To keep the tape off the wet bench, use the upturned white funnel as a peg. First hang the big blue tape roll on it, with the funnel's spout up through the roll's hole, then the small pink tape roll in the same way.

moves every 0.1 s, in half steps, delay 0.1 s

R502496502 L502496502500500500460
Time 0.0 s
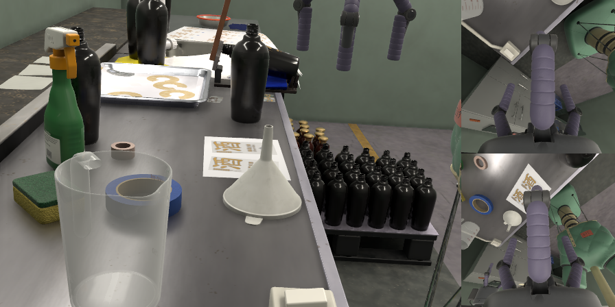C521 R516510499500600500524500597102e596432531 L537529397500600500523500597102e610419406

R505496513 L495502507500500500460
R509496531 L484510518500500500460
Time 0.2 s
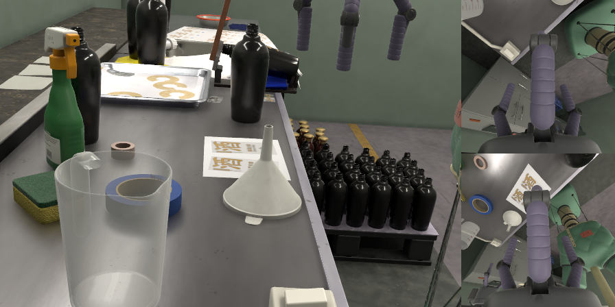C521 R516510499500600500524500597102e596432531 L537529397500600500523500597101e610419406

R515498550 L461524536
R516498560 L438538553500500500464
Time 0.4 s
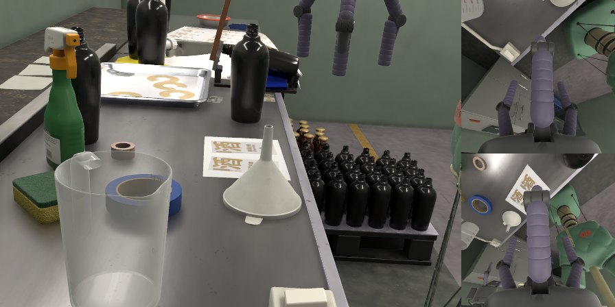C521 R517510502500600500524500597102e597431533 L535531398500600500523500597072e607420406

R514496552 L421548565
R510496533 L410556574
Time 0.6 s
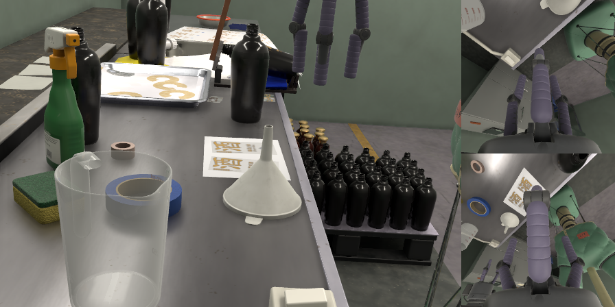C521 R518510507500600500524500597102e599430536 L529534403501600500523500597054e601423407

L407560577
R505498505 L405560579
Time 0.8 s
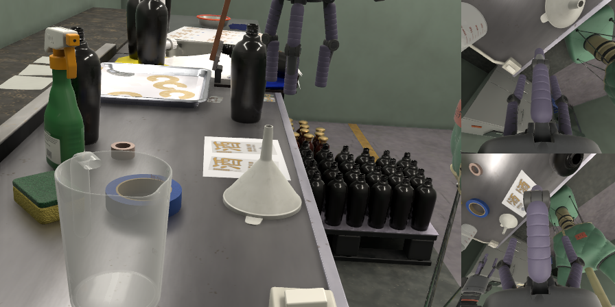C521 R518510509500600500524500597102e599429537 L521539409501600500523500597054e593428408

L403560580
L403560580
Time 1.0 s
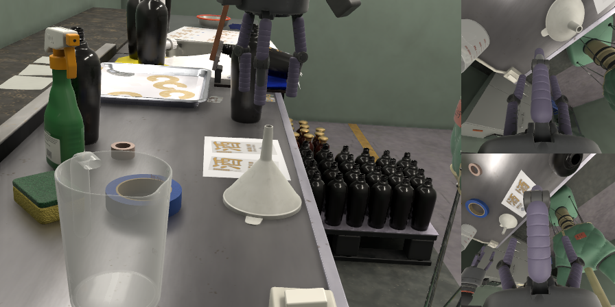C521 R518510509500600500524500597102e599429537 L513544415501600500523500597054e585433411

L403562580
L405562579
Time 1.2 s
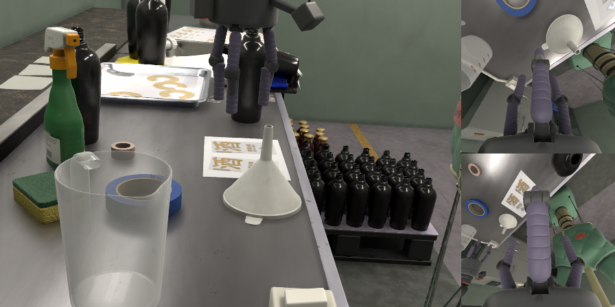C521 R518510509500600500524500597102e599429537 L506549421501600500523500597054e578438414

L405564579
L407568577
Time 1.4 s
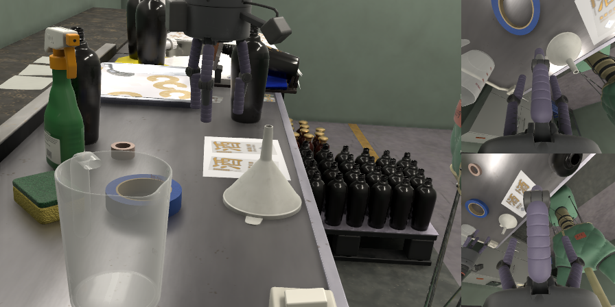C521 R518510509500600500524500597102e599429537 L498554427501600500523500597054e571445418

L412574573
L421582565
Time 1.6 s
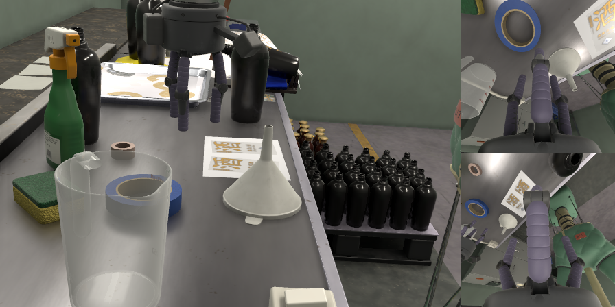C521 R518510509500600500524500597102e599429537 L491560433501600500523500597054e564453422

L438580553
L457572536
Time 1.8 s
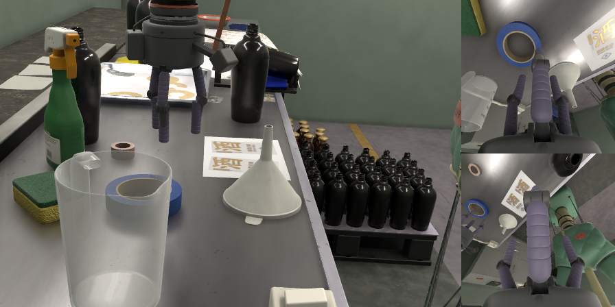C521 R518510509500600500524500597102e599429537 L485567438501600500523500597054e559461426

L476550520
hold
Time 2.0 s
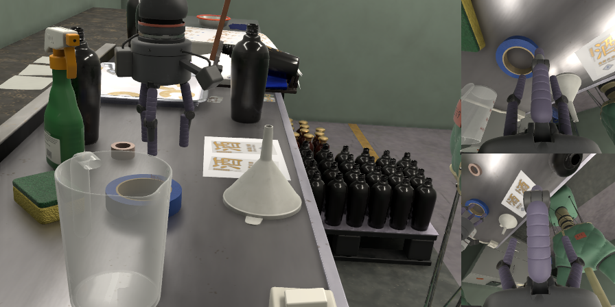C521 R518510509500600500524500597102e599429537 L482571440501600500523500597054e557464427

hold
L500500502
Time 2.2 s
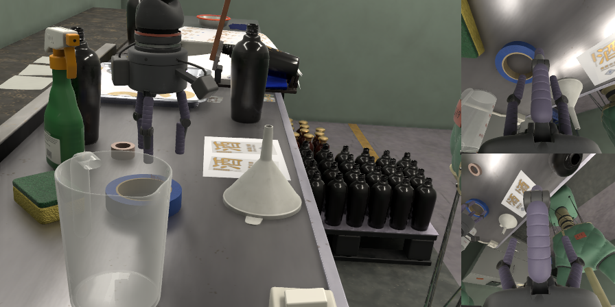C521 R518510509500600500524500597102e600429537 L482574440501600500523500597054e556467428

hold
hold
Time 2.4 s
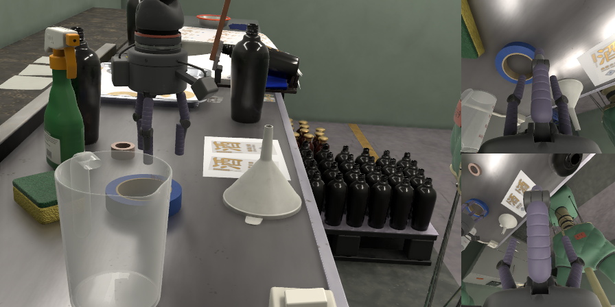C521 R518510509500600500524500597102e600429537 L481574440500600500523500597054e556467428

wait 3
R505494503 L504492501
hold
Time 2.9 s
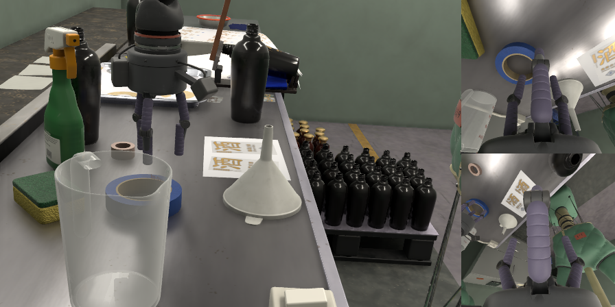C521 R518510509500600500524500597102e599429537 L481574440500600500523500597054e556467428

L504492501
hold
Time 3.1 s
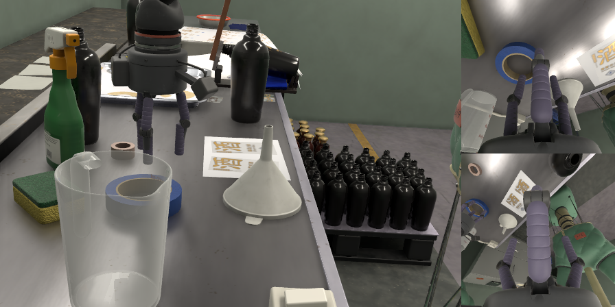C521 R518510509500600500524500597102e600429537 L481574440500600500523500597054e556467428

hold
L504510501
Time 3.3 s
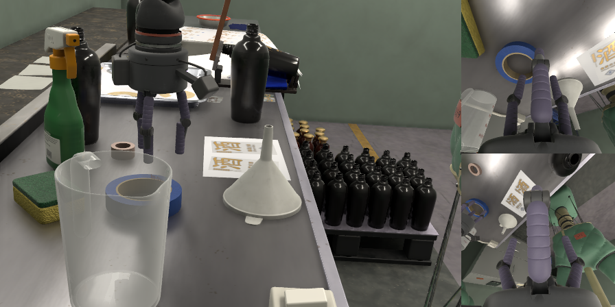C521 R518510509500600500524500597102e600429537 L482573440500600500523500597054e556467428

L504524501
L504542501
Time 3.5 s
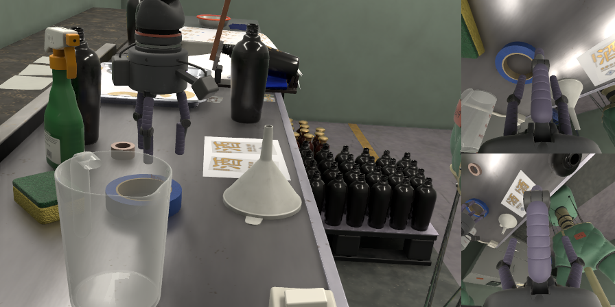C521 R518510509500600500524500597102e600429537 L482575440500600500523500597054e556468428

L502548502
L502544502
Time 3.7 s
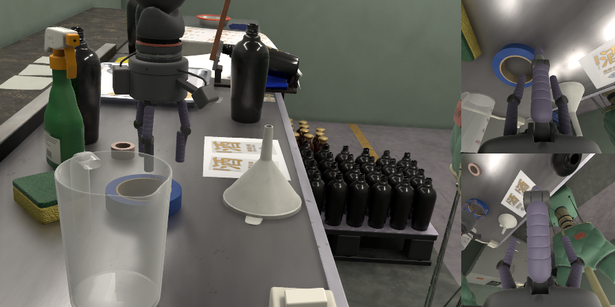C521 R518510509500600500524500597102e600429537 L482579440500600500523500597054e555470428

L502534502
hold
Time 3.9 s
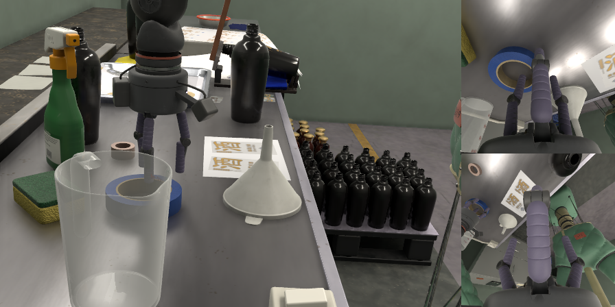C521 R518510509500600500524500597102e600429537 L482582440500600500523500597054e554473428

L502508502
hold
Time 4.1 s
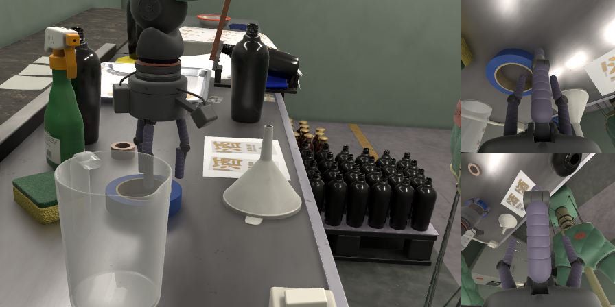C521 R518510509500600500524500597102e600429537 L482584440500600500523500597054e554473428

hold
hold
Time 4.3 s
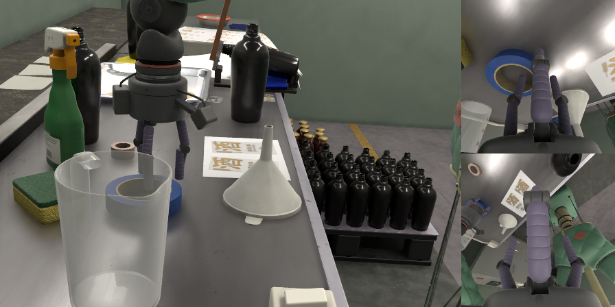C521 R518510509500600500524500597102e600429537 L482584440500600500523500597054e554474428

hold
L502494502498500500460
L502494502498500500460
L502496502500500500460
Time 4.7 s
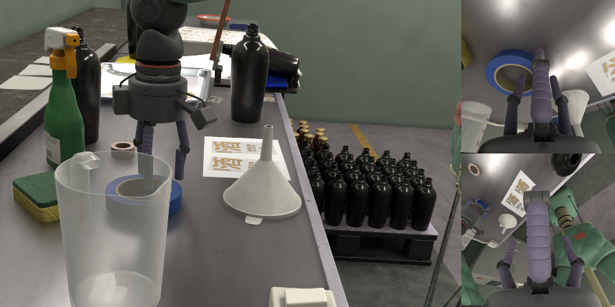C521 R518510509500600500524500597102e600429537 L482584440500600500523500597054e554474428

L502496502
R504496501 L502496502500500500460
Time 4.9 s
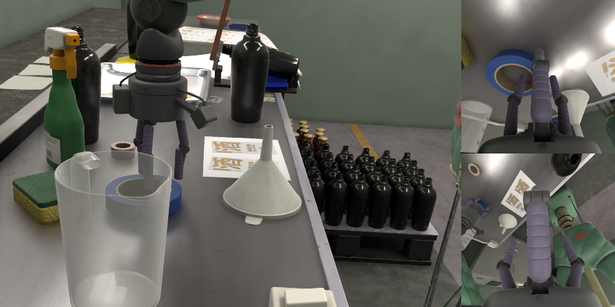C521 R518510509500600500524500597102e600429537 L482584440500600500523500597041e554474428

L502496502500500500468
hold
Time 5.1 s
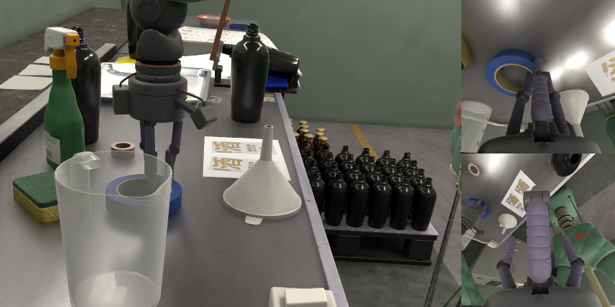C521 R518510509500600500524500597102e600429537 L482584440500600500523500597021e554474428

hold
hold
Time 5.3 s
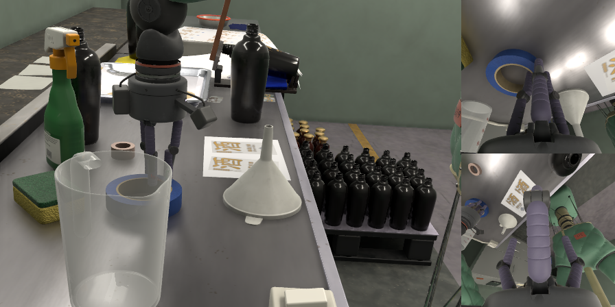C521 R518510509500600500524500597102e600429537 L482584440500600500523500597020e554474429

hold
L502476500
L502454502
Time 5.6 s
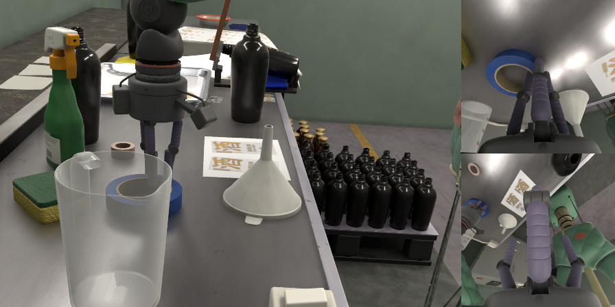C521 R518510509500600500524500597102e600429537 L482584440501600500523500597020e554474428

L505418503
L512390508
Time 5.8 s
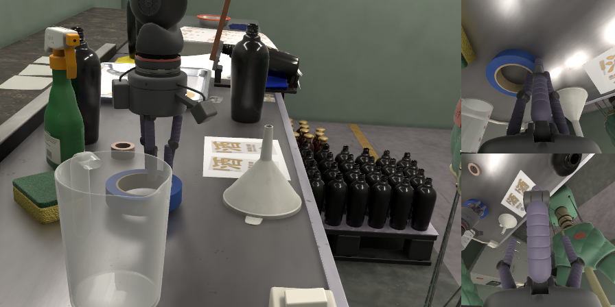C521 R518510509500600500524500597102e600429537 L482579440500600500523500597020e555470428

L528374514
L546370522
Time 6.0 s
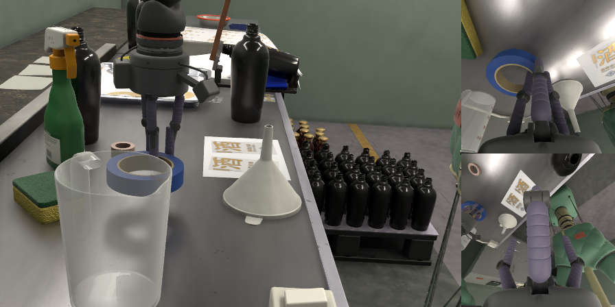C521 R518510509500600500524500597102e600429537 L483570441500600500523500597020e558463428

L572388535
L596408542
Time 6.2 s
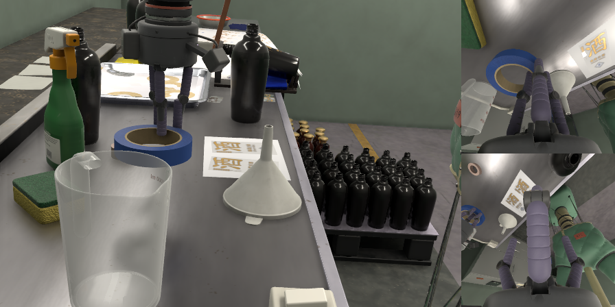C521 R518510509500600500524500597102e600429537 L487560443500600500523500597020e562454428

L616426539
L628436530500500500500
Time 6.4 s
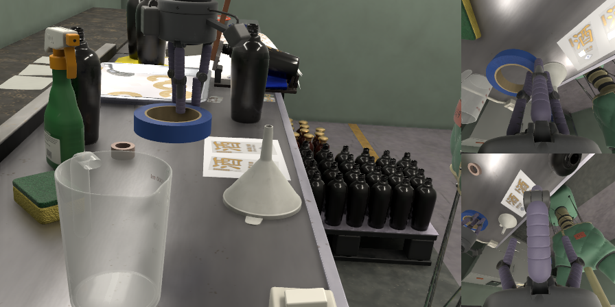C521 R518510509500600500524500597102e600429537 L495554446500600500523500597020e568446427

L633444515
L631454501
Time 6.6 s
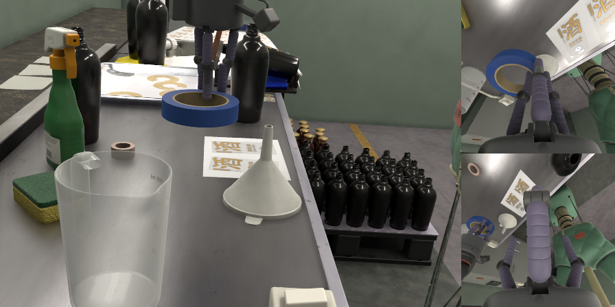C521 R518510509500600500524500597102e600429537 L505550448499600500523500597020e575438426

L607478494
L578500492
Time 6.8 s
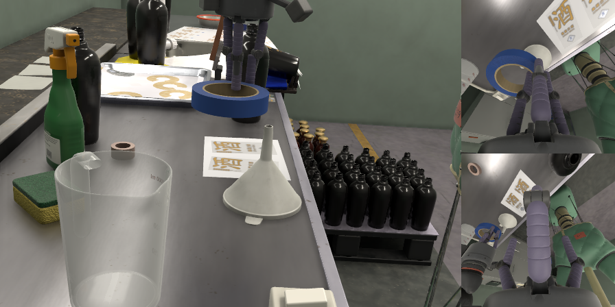C521 R519510509500600500524500597102e600429537 L514547448499600500523500597020e581433424

L546512496
hold
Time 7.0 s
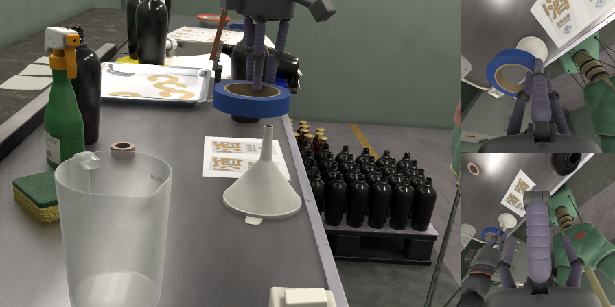C521 R519510509500600500524500597102e600429537 L519548447500600500523500597020e583431423

hold
hold
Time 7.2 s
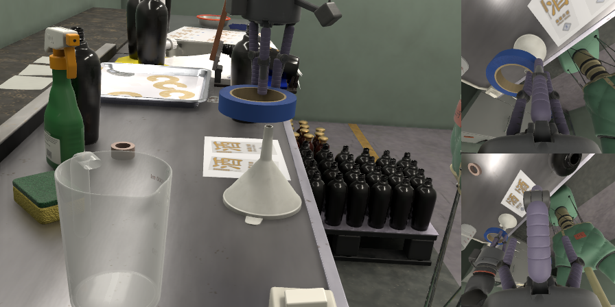C521 R518510509500600500524500597102e600429537 L520549447500600500523500597020e583431423

hold
hold
L515508505
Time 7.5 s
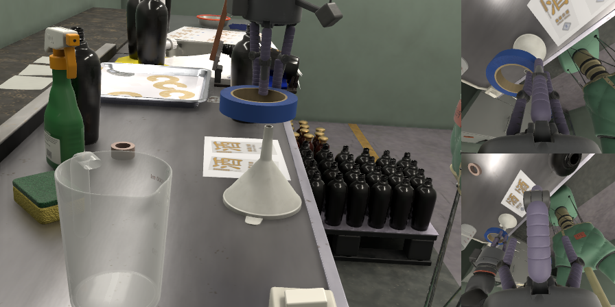C521 R519510509500600500524500597102e600429537 L520549447500600500523500597020e583431423

L526522506
L532552507
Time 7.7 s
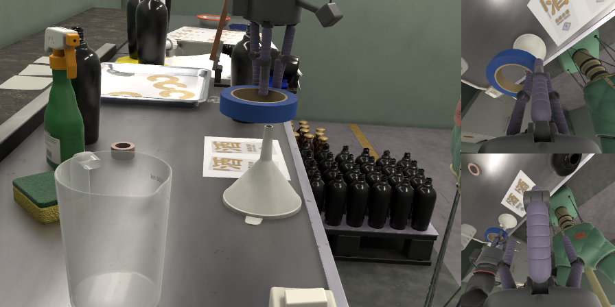C521 R518510509500600500524500597102e600429537 L521549447500600500523500597020e583432423

L526576506
L517596504
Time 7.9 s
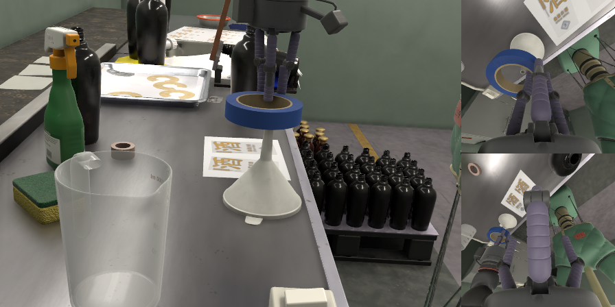C521 R519510509500600500524500597102e600429537 L523553448500600500523500597020e582433423

L509598504
L506586501
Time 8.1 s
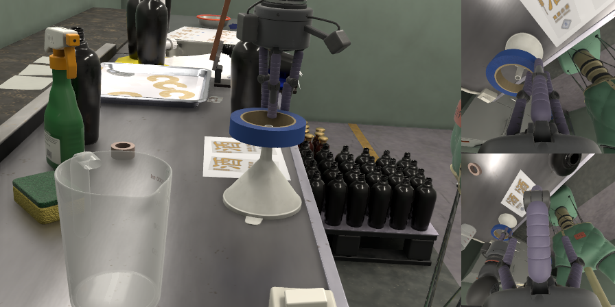C521 R519510509500600500524500597102e600429537 L524562448500600500523500597020e578438423

L504566501
L504546501
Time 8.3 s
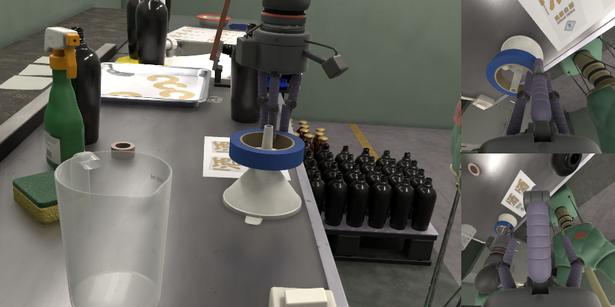C521 R518510509500600500524500597102e600429537 L524569448500600500523500597020e575441424

L502530502498500500510
L502516502498500500506
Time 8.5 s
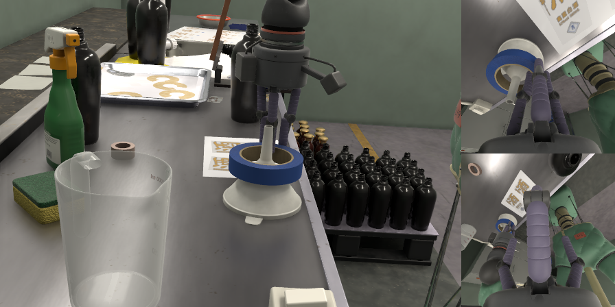C521 R518510509500600500524500597102e600429537 L525573448500600500523500597020e574444424

hold
hold
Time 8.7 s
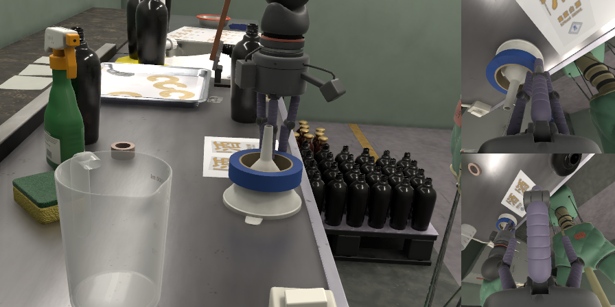C521 R518510509500600500524500597102e600429537 L525574448500600500523500597023e573444424

hold
hold
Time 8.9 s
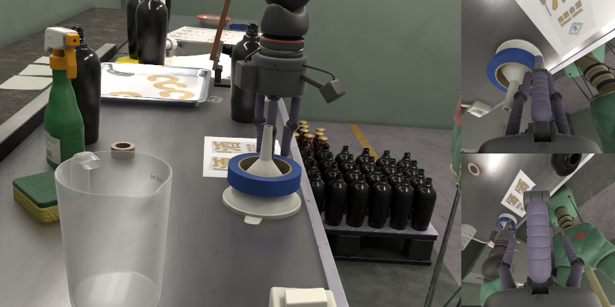C521 R519510509500600500524500597102e600429537 L525574448500600499523500597027e573444424

hold
hold
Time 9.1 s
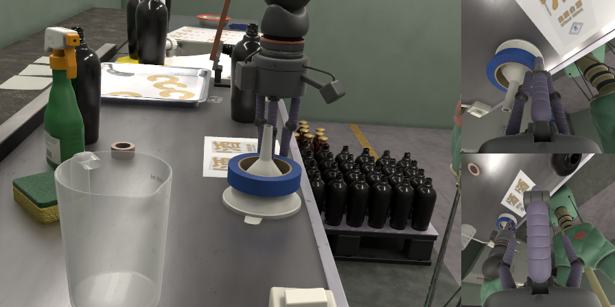C521 R518510509500600500524500597102e600429537 L525575448500600500523500597026e573444424

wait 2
L502478502
L497458503
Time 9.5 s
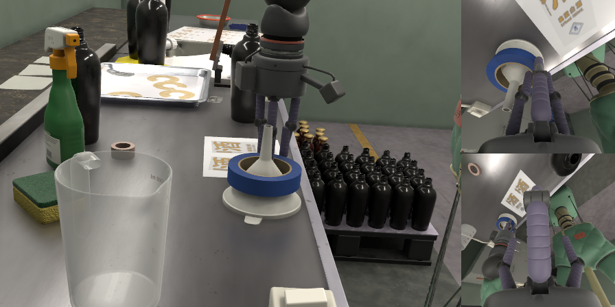C521 R518510509500600500524500597102e600429537 L525574448500600500523500597026e574444424

L472438513
L445434527
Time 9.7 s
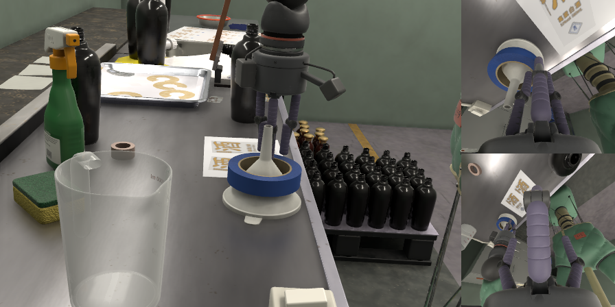C521 R518510509500600500524500597102e600429537 L524571448500600499523501597026e575442424

L411448541500502502500
L387468553501506506500
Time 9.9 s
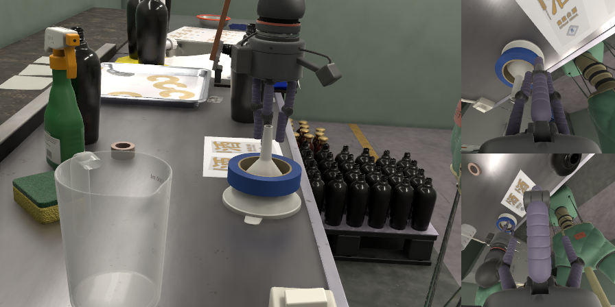C521 R519510509500600500524500597102e600429537 L519566450500600499523501597026e574441426

L376486557502508508500
L370496558502508510540
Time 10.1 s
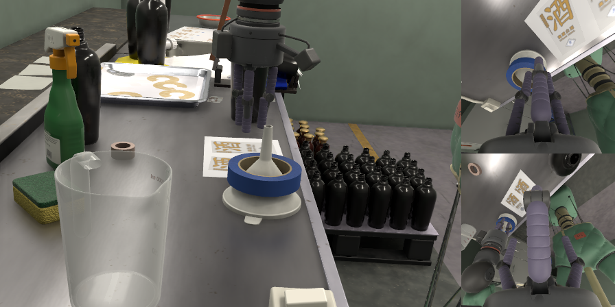C521 R518510509500600500524500597102e600429537 L510564454499600500525501597026e570445430

L370500558502506510540
L368504559500506510540
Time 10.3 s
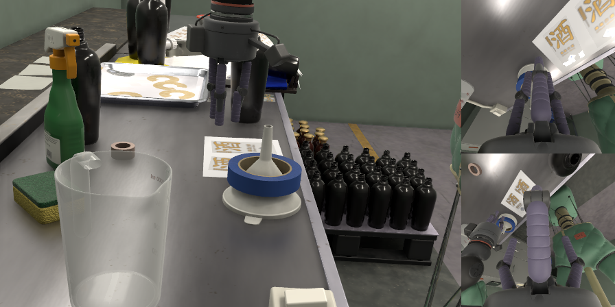C521 R518510509500600500524500597102e600429537 L500564458497600500527501596026e565450434

L368508559500508510540
L370516558500508510540
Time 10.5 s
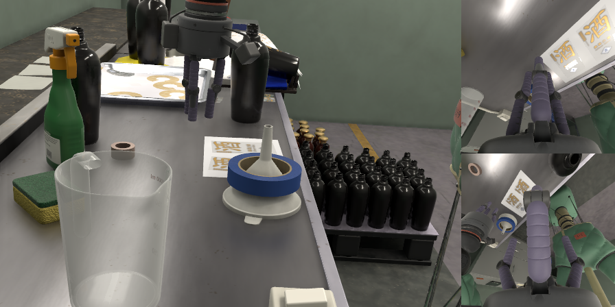C521 R518510509500600500524500597102e600429537 L489565463494600501528501596035e560456438

L375530555502508510527
L386544551502506510500
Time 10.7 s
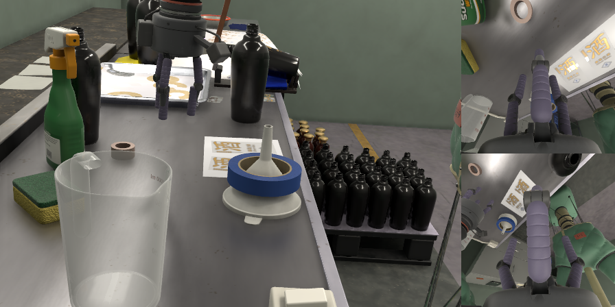C521 R518510509500600500524500597102e600429537 L479566467492600501530502595070e556465443

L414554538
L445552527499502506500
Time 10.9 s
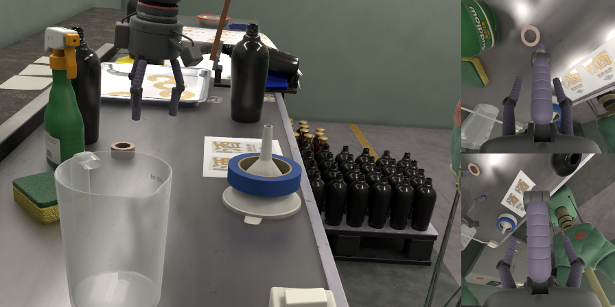C521 R518510509500600500524500597102e600429537 L470570471491600502532501595070e552476448

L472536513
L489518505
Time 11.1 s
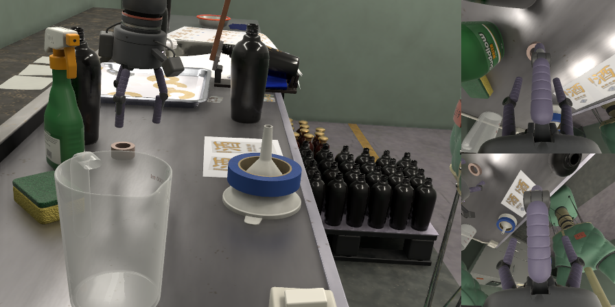C521 R518510509500600500524500597102e600429537 L465574474490599502533502595070e551482450

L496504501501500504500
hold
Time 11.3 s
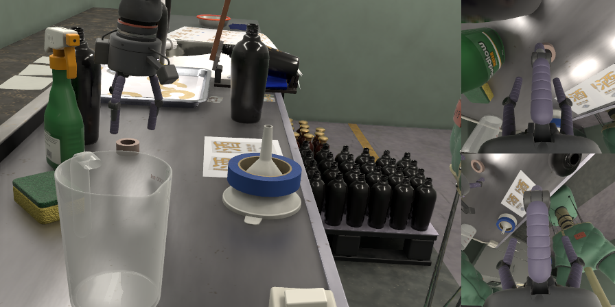C521 R519510509500600500524500597102e600429537 L464576474489599501533502594070e550483451

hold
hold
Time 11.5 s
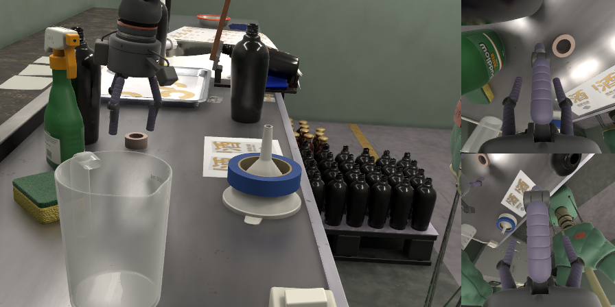C521 R519510509500600500524500597102e600429537 L464576474488599502533502594070e550483450

L518496500498514500500
L537496500496528501500
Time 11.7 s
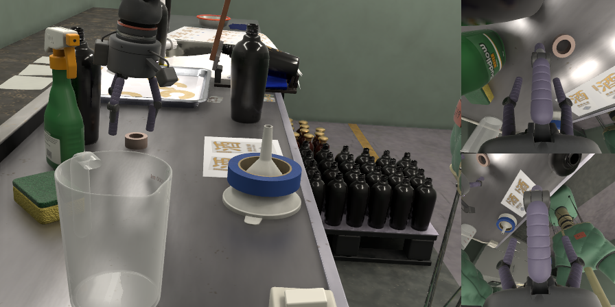C521 R518510509500600500524500597102e600429537 L464576474488599502533502594070e550483450

L555496500496540501500
L570496500494546501500
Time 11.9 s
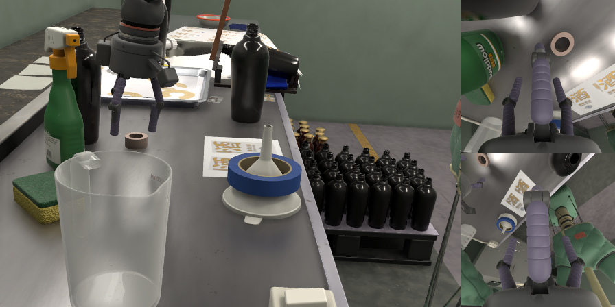C521 R518510509500600500524500597102e600429537 L467576474488599502540503591070e552478449

L576498501494548501500
L579498506494548501500
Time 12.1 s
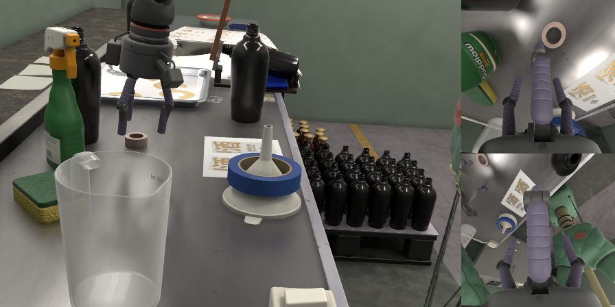C521 R519510509500600500524500597102e600429537 L472576474488599502551505586070e553472447

L568498517496546499500
L550498530496546499500
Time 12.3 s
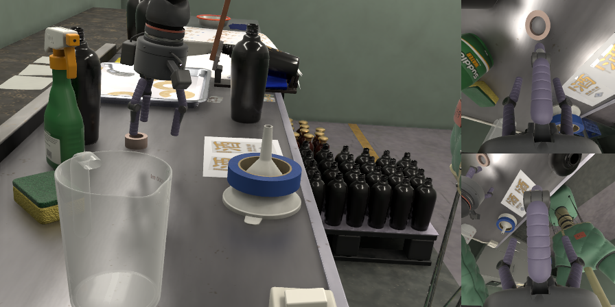C521 R519510509500600500524500597102e600429537 L478576474487599502562506578070e555468445

L513500538496546499500
L479500542494548501500
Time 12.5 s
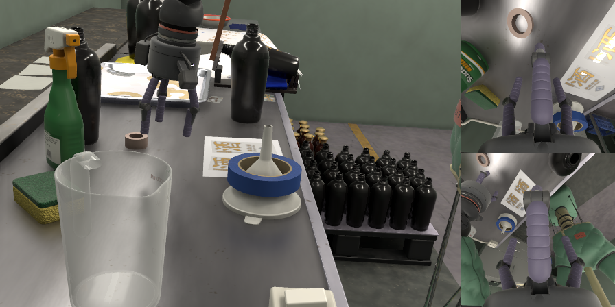C521 R519510509500600500524500597102e600429537 L481576476488599503571507570070e556467446

L452500542494548501500
L441504540494546501500
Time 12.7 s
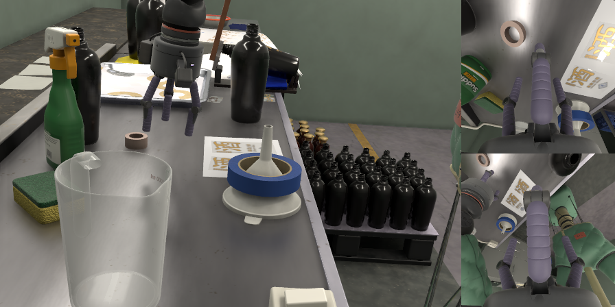C521 R519510509500600500524500597102e600429537 L479577480488599503580508560070e554470449

L437508539494546501500
L441514536496544501500
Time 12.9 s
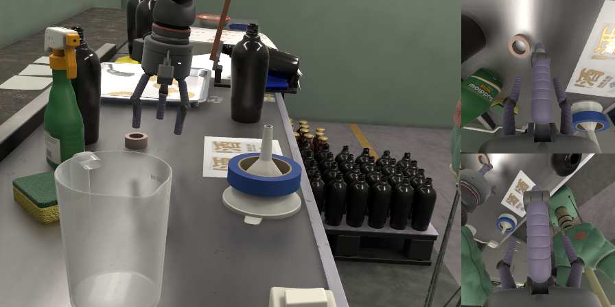C521 R518510509500600500524500597102e600429537 L474577483488599502587509549070e553476453

L453528529496532501500
L470538519498518502500
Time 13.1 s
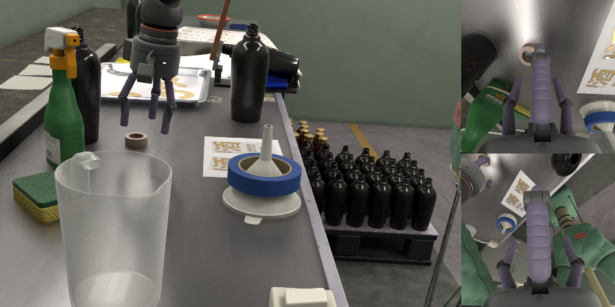C521 R518510509500600500524500597102e600429537 L469579485489599502592509538070e551483456

L486542509
L497534503500502502500
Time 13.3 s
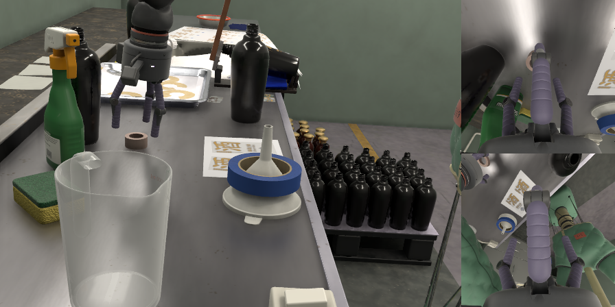C521 R518510509500600500524500597102e600429537 L467582487489599502594510533070e550489458

L500520500
hold
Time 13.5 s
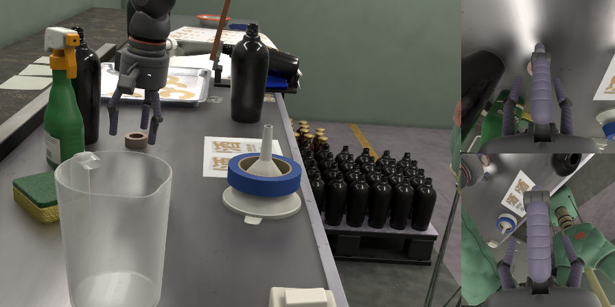C521 R518510509500600500524500597102e600429537 L466585487489599503594510533070e550491458

hold
hold
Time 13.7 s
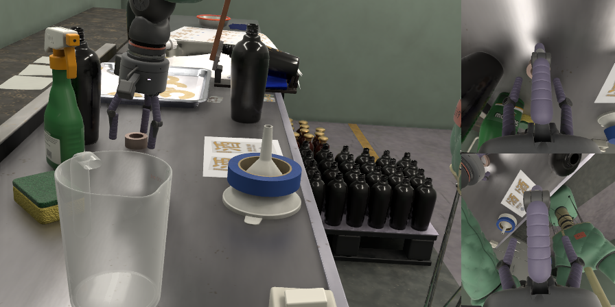C521 R519510509500600500524500597102e600429537 L466586487488599503594510533070e550492459

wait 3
L504498499
hold
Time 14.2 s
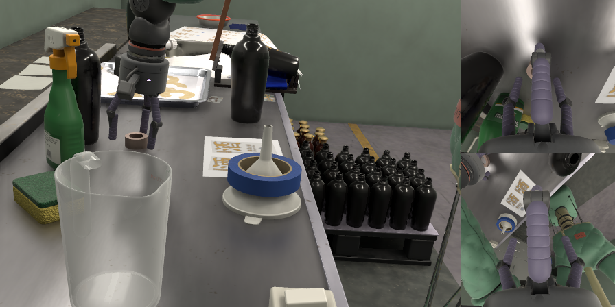C521 R518510509500600500524500597102e600429537 L466586487488599503594510533070e550492459

hold
L504496501500500500460
L504496501500500500460
L504496501500500500460
hold
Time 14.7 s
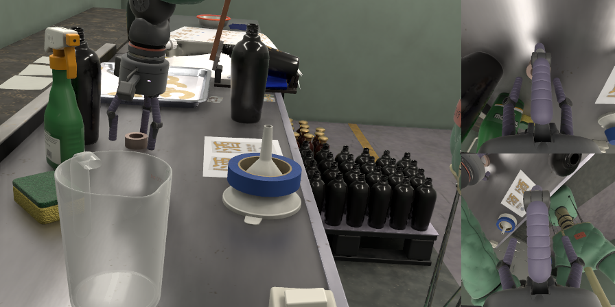C521 R518510509500600500524500597102e600429537 L466586487488599503594510533070e550492458

hold
L504496499500500500460
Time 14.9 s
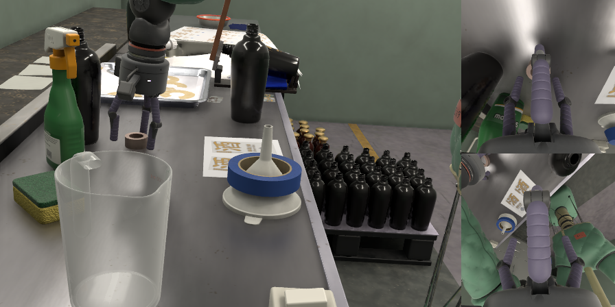C521 R518510509500600500524500597102e600429537 L466586487489599503594510533052e550492459

L504496499500500500460
L504496499500500500490
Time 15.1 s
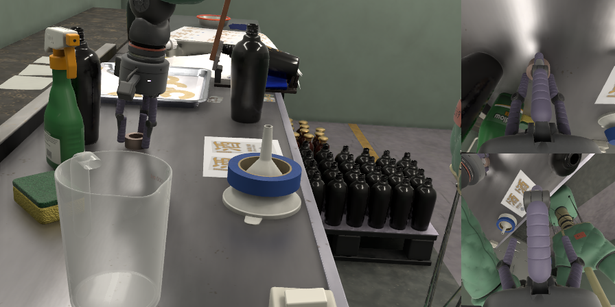C521 R518510509500600500524500597102e600429537 L466586487489599503594510533039e550492458

L504496499500500500490
L504496501500500500490
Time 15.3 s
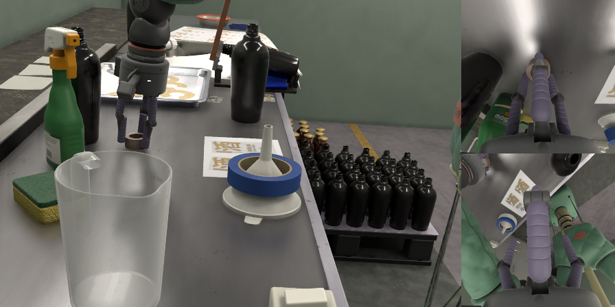C521 R518510509500600500524500597102e600429537 L466586487489599503594510533039e550492458

hold
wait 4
L502476500
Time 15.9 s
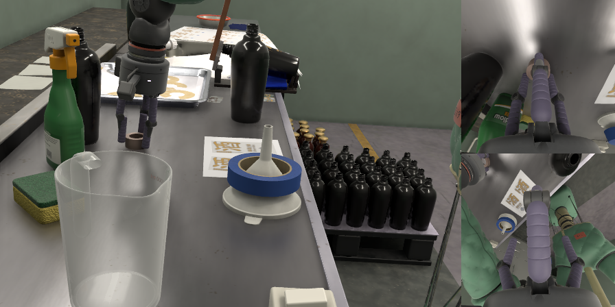C521 R518510509500600500524500597102e600429537 L466586487489599503594510533039e550492458

L503454497
L512418491
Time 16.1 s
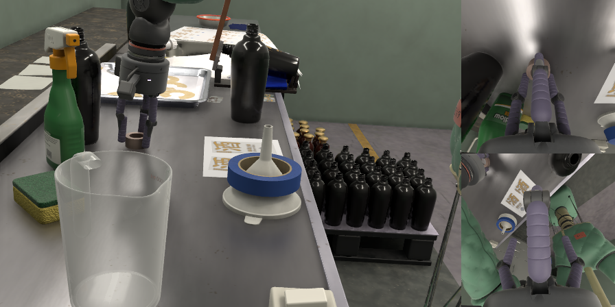C521 R518510509500600500524500597102e600429537 L466584487489599503594510533039e550490458

L526394480
L550386458
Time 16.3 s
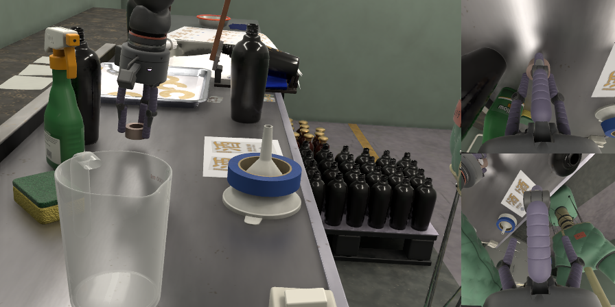C521 R518510509500600500524500597102e600429537 L467577486488599503594510533039e551482456

L570394439500500500500
L589412422
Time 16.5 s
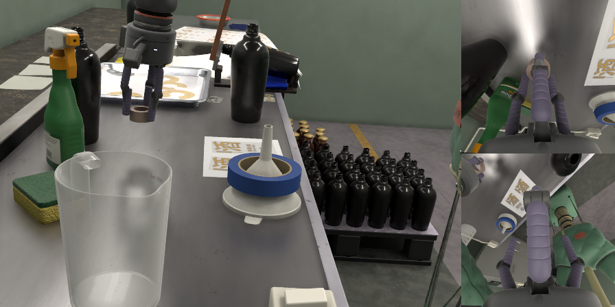C521 R519510509500600500524500597102e600429537 L472568482488599503594511533039e554471451

L599428414
L604440408
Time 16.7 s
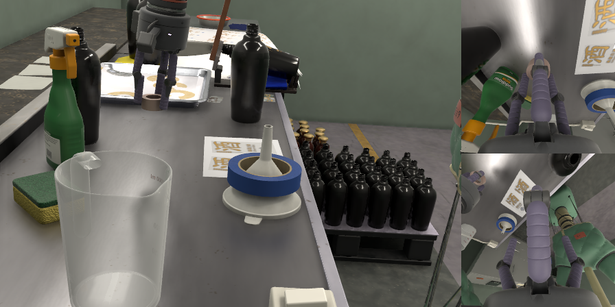C521 R519510509500600500524500597102e600429537 L479562476487599503594511533039e558459445

L608448406
L607452404e564404422
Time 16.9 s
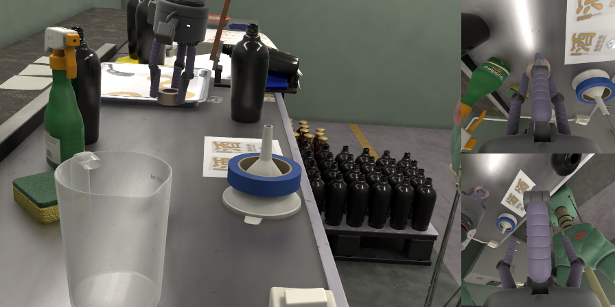C521 R519510509500600500524500597102e600429537 L487558468487599503594511533039e563451438

L609452403
L609452403
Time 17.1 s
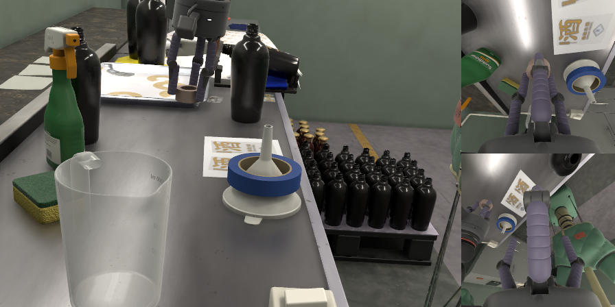C521 R519510509500600500524500597102e600429537 L495555461488599503594511533039e569443432

L607452404
L608454406
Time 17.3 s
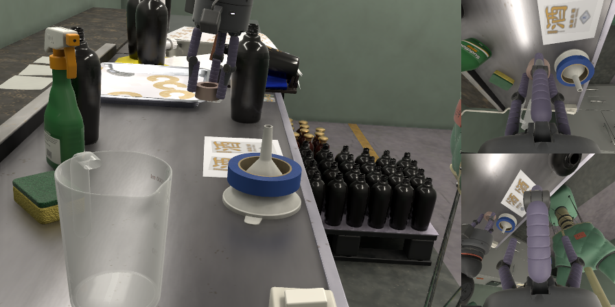C521 R518510509500600500524500597102e600429537 L503551453488599503594511533039e576436426

L603454411
L587460425
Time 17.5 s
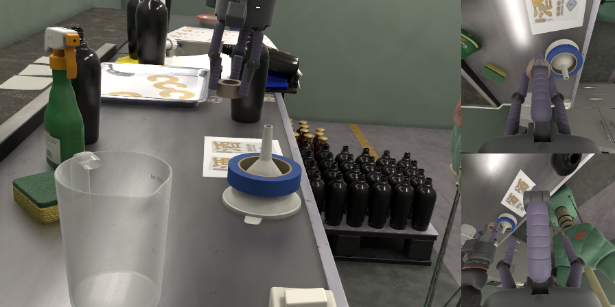C521 R519510509500600500524500597102e600429537 L511548446488599503594511533039e583431422

L569468441
L543480464
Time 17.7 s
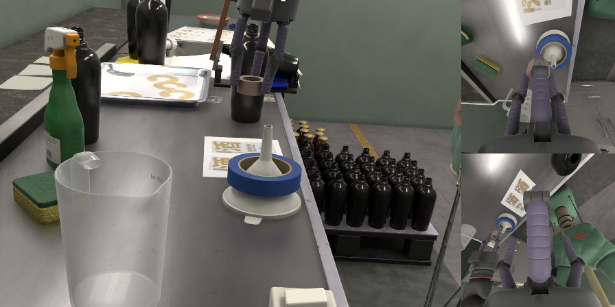C521 R519510509500600500524500597102e600429537 L517545441488599503594511533039e588427418

hold
hold
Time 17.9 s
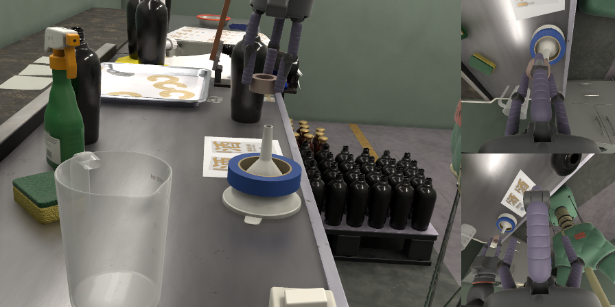C521 R519510509500600500524500597102e600429537 L519544439488599503594510533039e590426417

hold
hold
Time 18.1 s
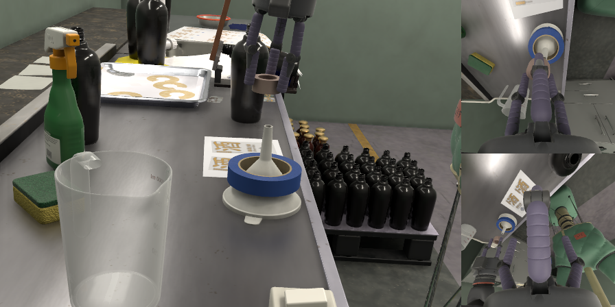C521 R518510509500600500524500597102e600429537 L520544438489599503594510533039e591426417

hold
hold
hold
L500496502
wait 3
L509514496
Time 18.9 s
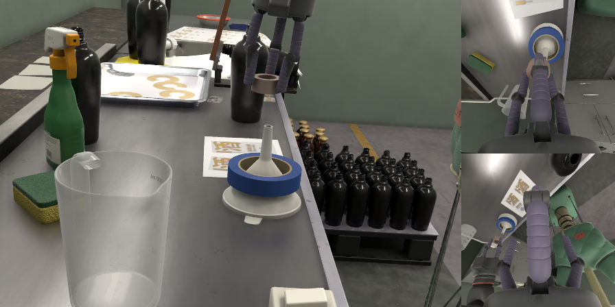C521 R518510509500600500524500597102e600429537 L520544438488599503594510533039e591426417

L514532489
L516558488
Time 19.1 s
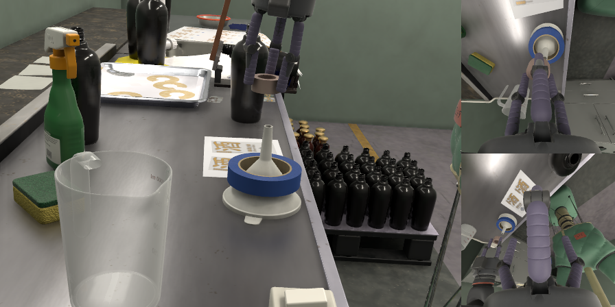C521 R519510509500600500524500597102e600429537 L520545438488599503594510533039e590427417

L510572491
L505584497
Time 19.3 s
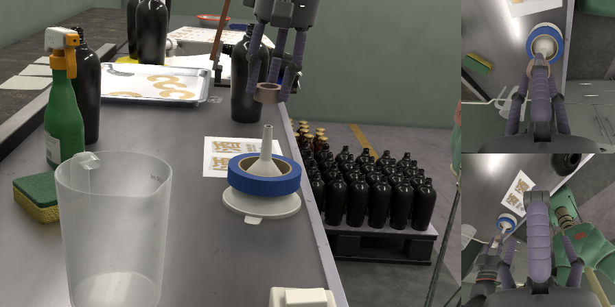C521 R519510509500600500524500597102e600429537 L521550436489599503594510533039e588429416

L504586501
L502580502
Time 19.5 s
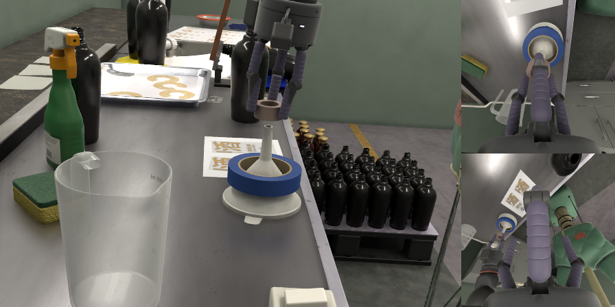C521 R518510509500600500524500597102e600429537 L521557436489599503594510533039e584433416

L504568501
L504550501
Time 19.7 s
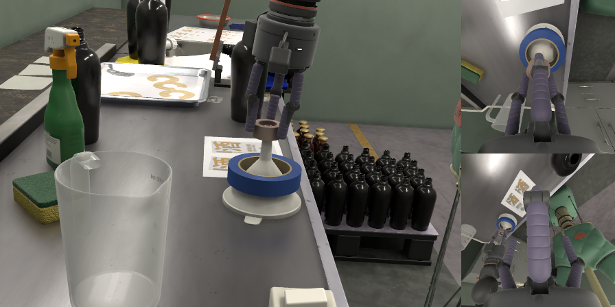C521 R518510509500600500524500597102e600429537 L521564436489599503594510533039e581436416

L502534502498500502517
L502518502
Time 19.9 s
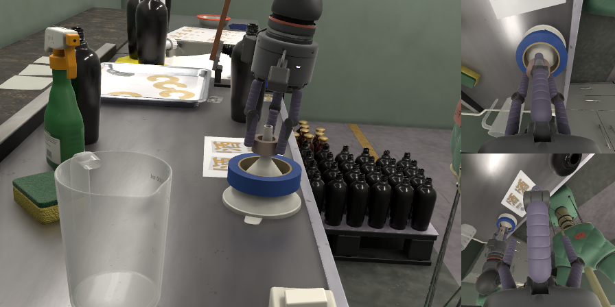C521 R518510509500600500524500597102e600429537 L521568436489599503594510533039e579439416

hold
L502500502500500500500
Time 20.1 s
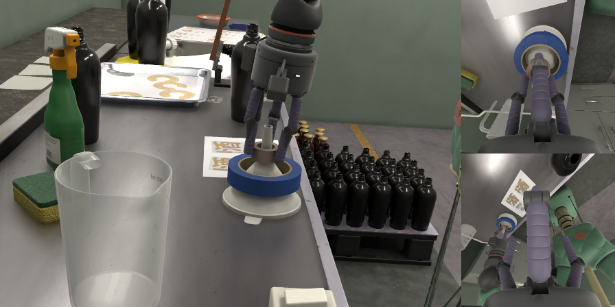C521 R518510509500600500524500597102e600429537 L521570436488599503594510533048e579439416

hold
hold
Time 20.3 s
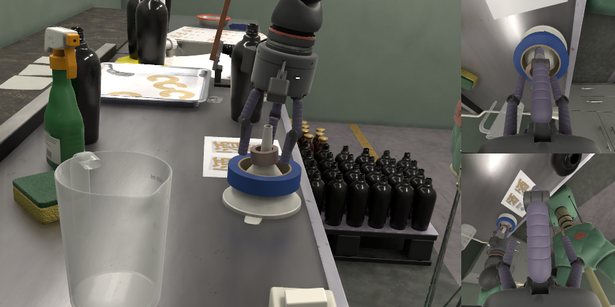C521 R519510509500600500524500597102e600429537 L521570436488599503594510533056e579439416

hold
hold
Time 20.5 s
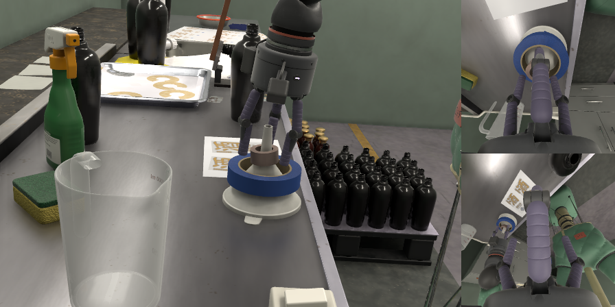C521 R518510509500600500524500597102e600429537 L521570436488599503594510533056e579439416

L502480502500500500540
L502458502500500500540
L502424502500500500540
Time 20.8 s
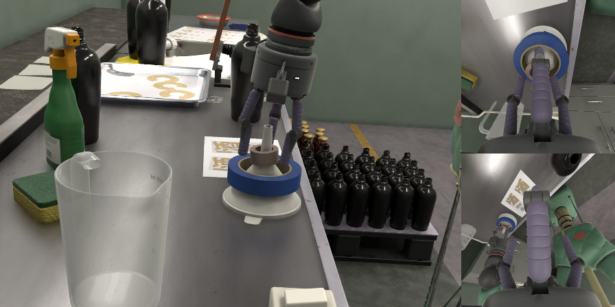C521 R518510509500600500524500597102e600429537 L521569436488599503594510533056e580438416

L502398502500500500540
L502378502500500500540
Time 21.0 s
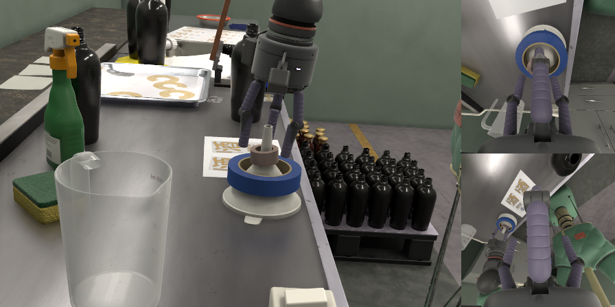C521 R518510509500600500524500597102e600429537 L521563436488599503594510533068e583434416

L502374502500500500526
L502390502
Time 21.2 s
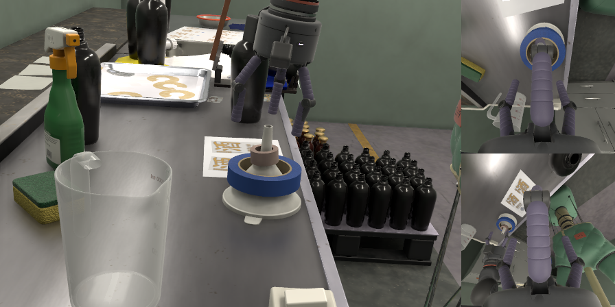C521 R519510509500600500524500597102e600429537 L521554436488599503594510533096e588429416

L502414502
L505446503
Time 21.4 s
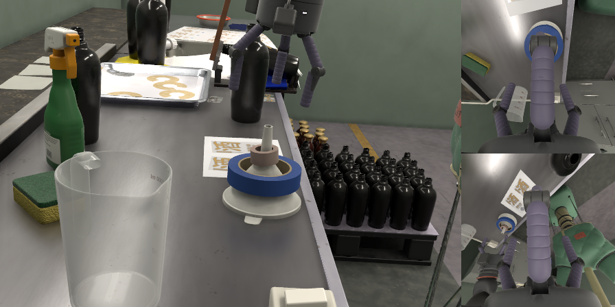C521 R519510509500600500524500597102e600429537 L521545436488599503594511533102e592425416

L502470502
hold
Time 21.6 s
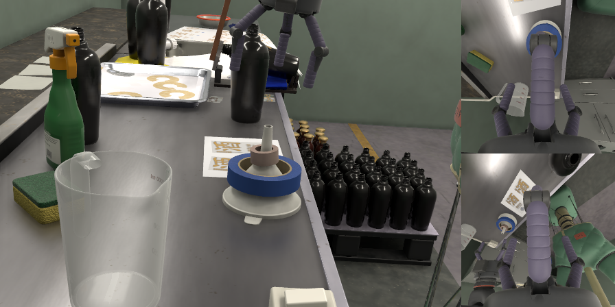C521 R519510509500600500524500597102e600429537 L521541436488599503594511533102e594424416

hold
hold
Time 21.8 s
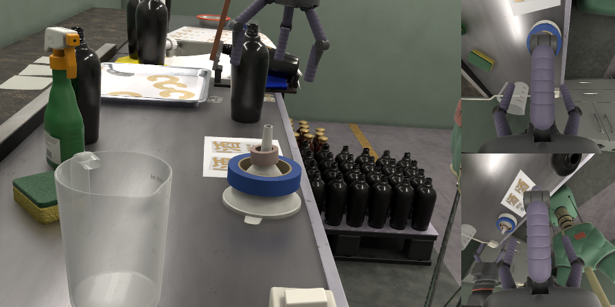C521 R518510509500600500524500597102e600429537 L521541436488599503594510533102e594424416

hold
hold
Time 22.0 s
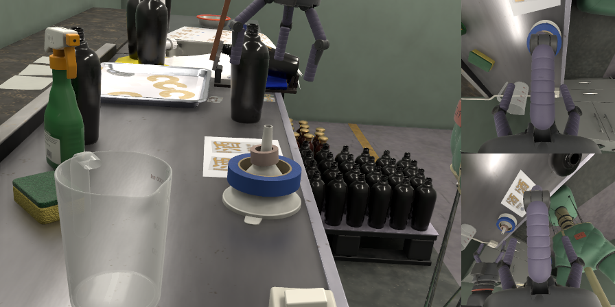C521 R518510509500600500524500597102e600429537 L521540436488599503594510533102e594424416

hold
hold
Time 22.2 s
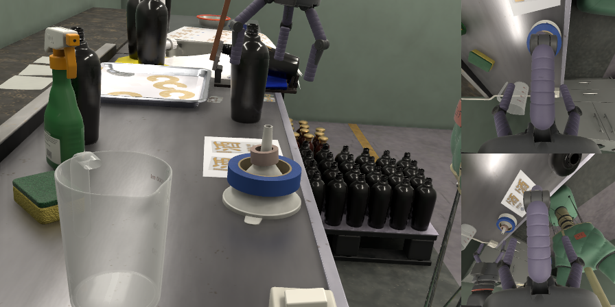C521 R518510509500600500524500597102e600429537 L521540436488599503594510533102e594424416

hold
hold
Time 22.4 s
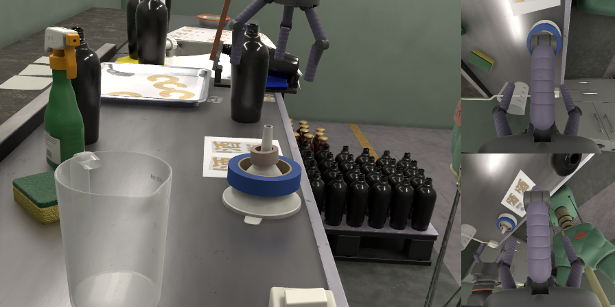C521 R518510509500600500524500597102e600429537 L521541436488599503594510533102e594424416

hold
hold
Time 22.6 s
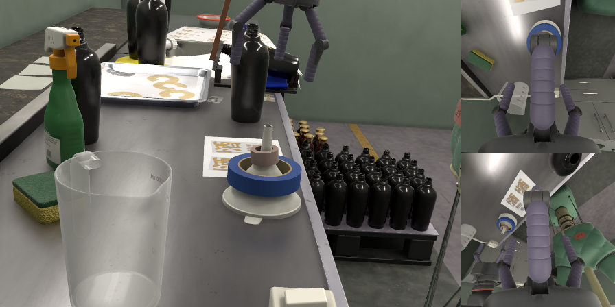C521 R518510509500600500524500597102e600429537 L521541436488599503594510533102e594424416

done
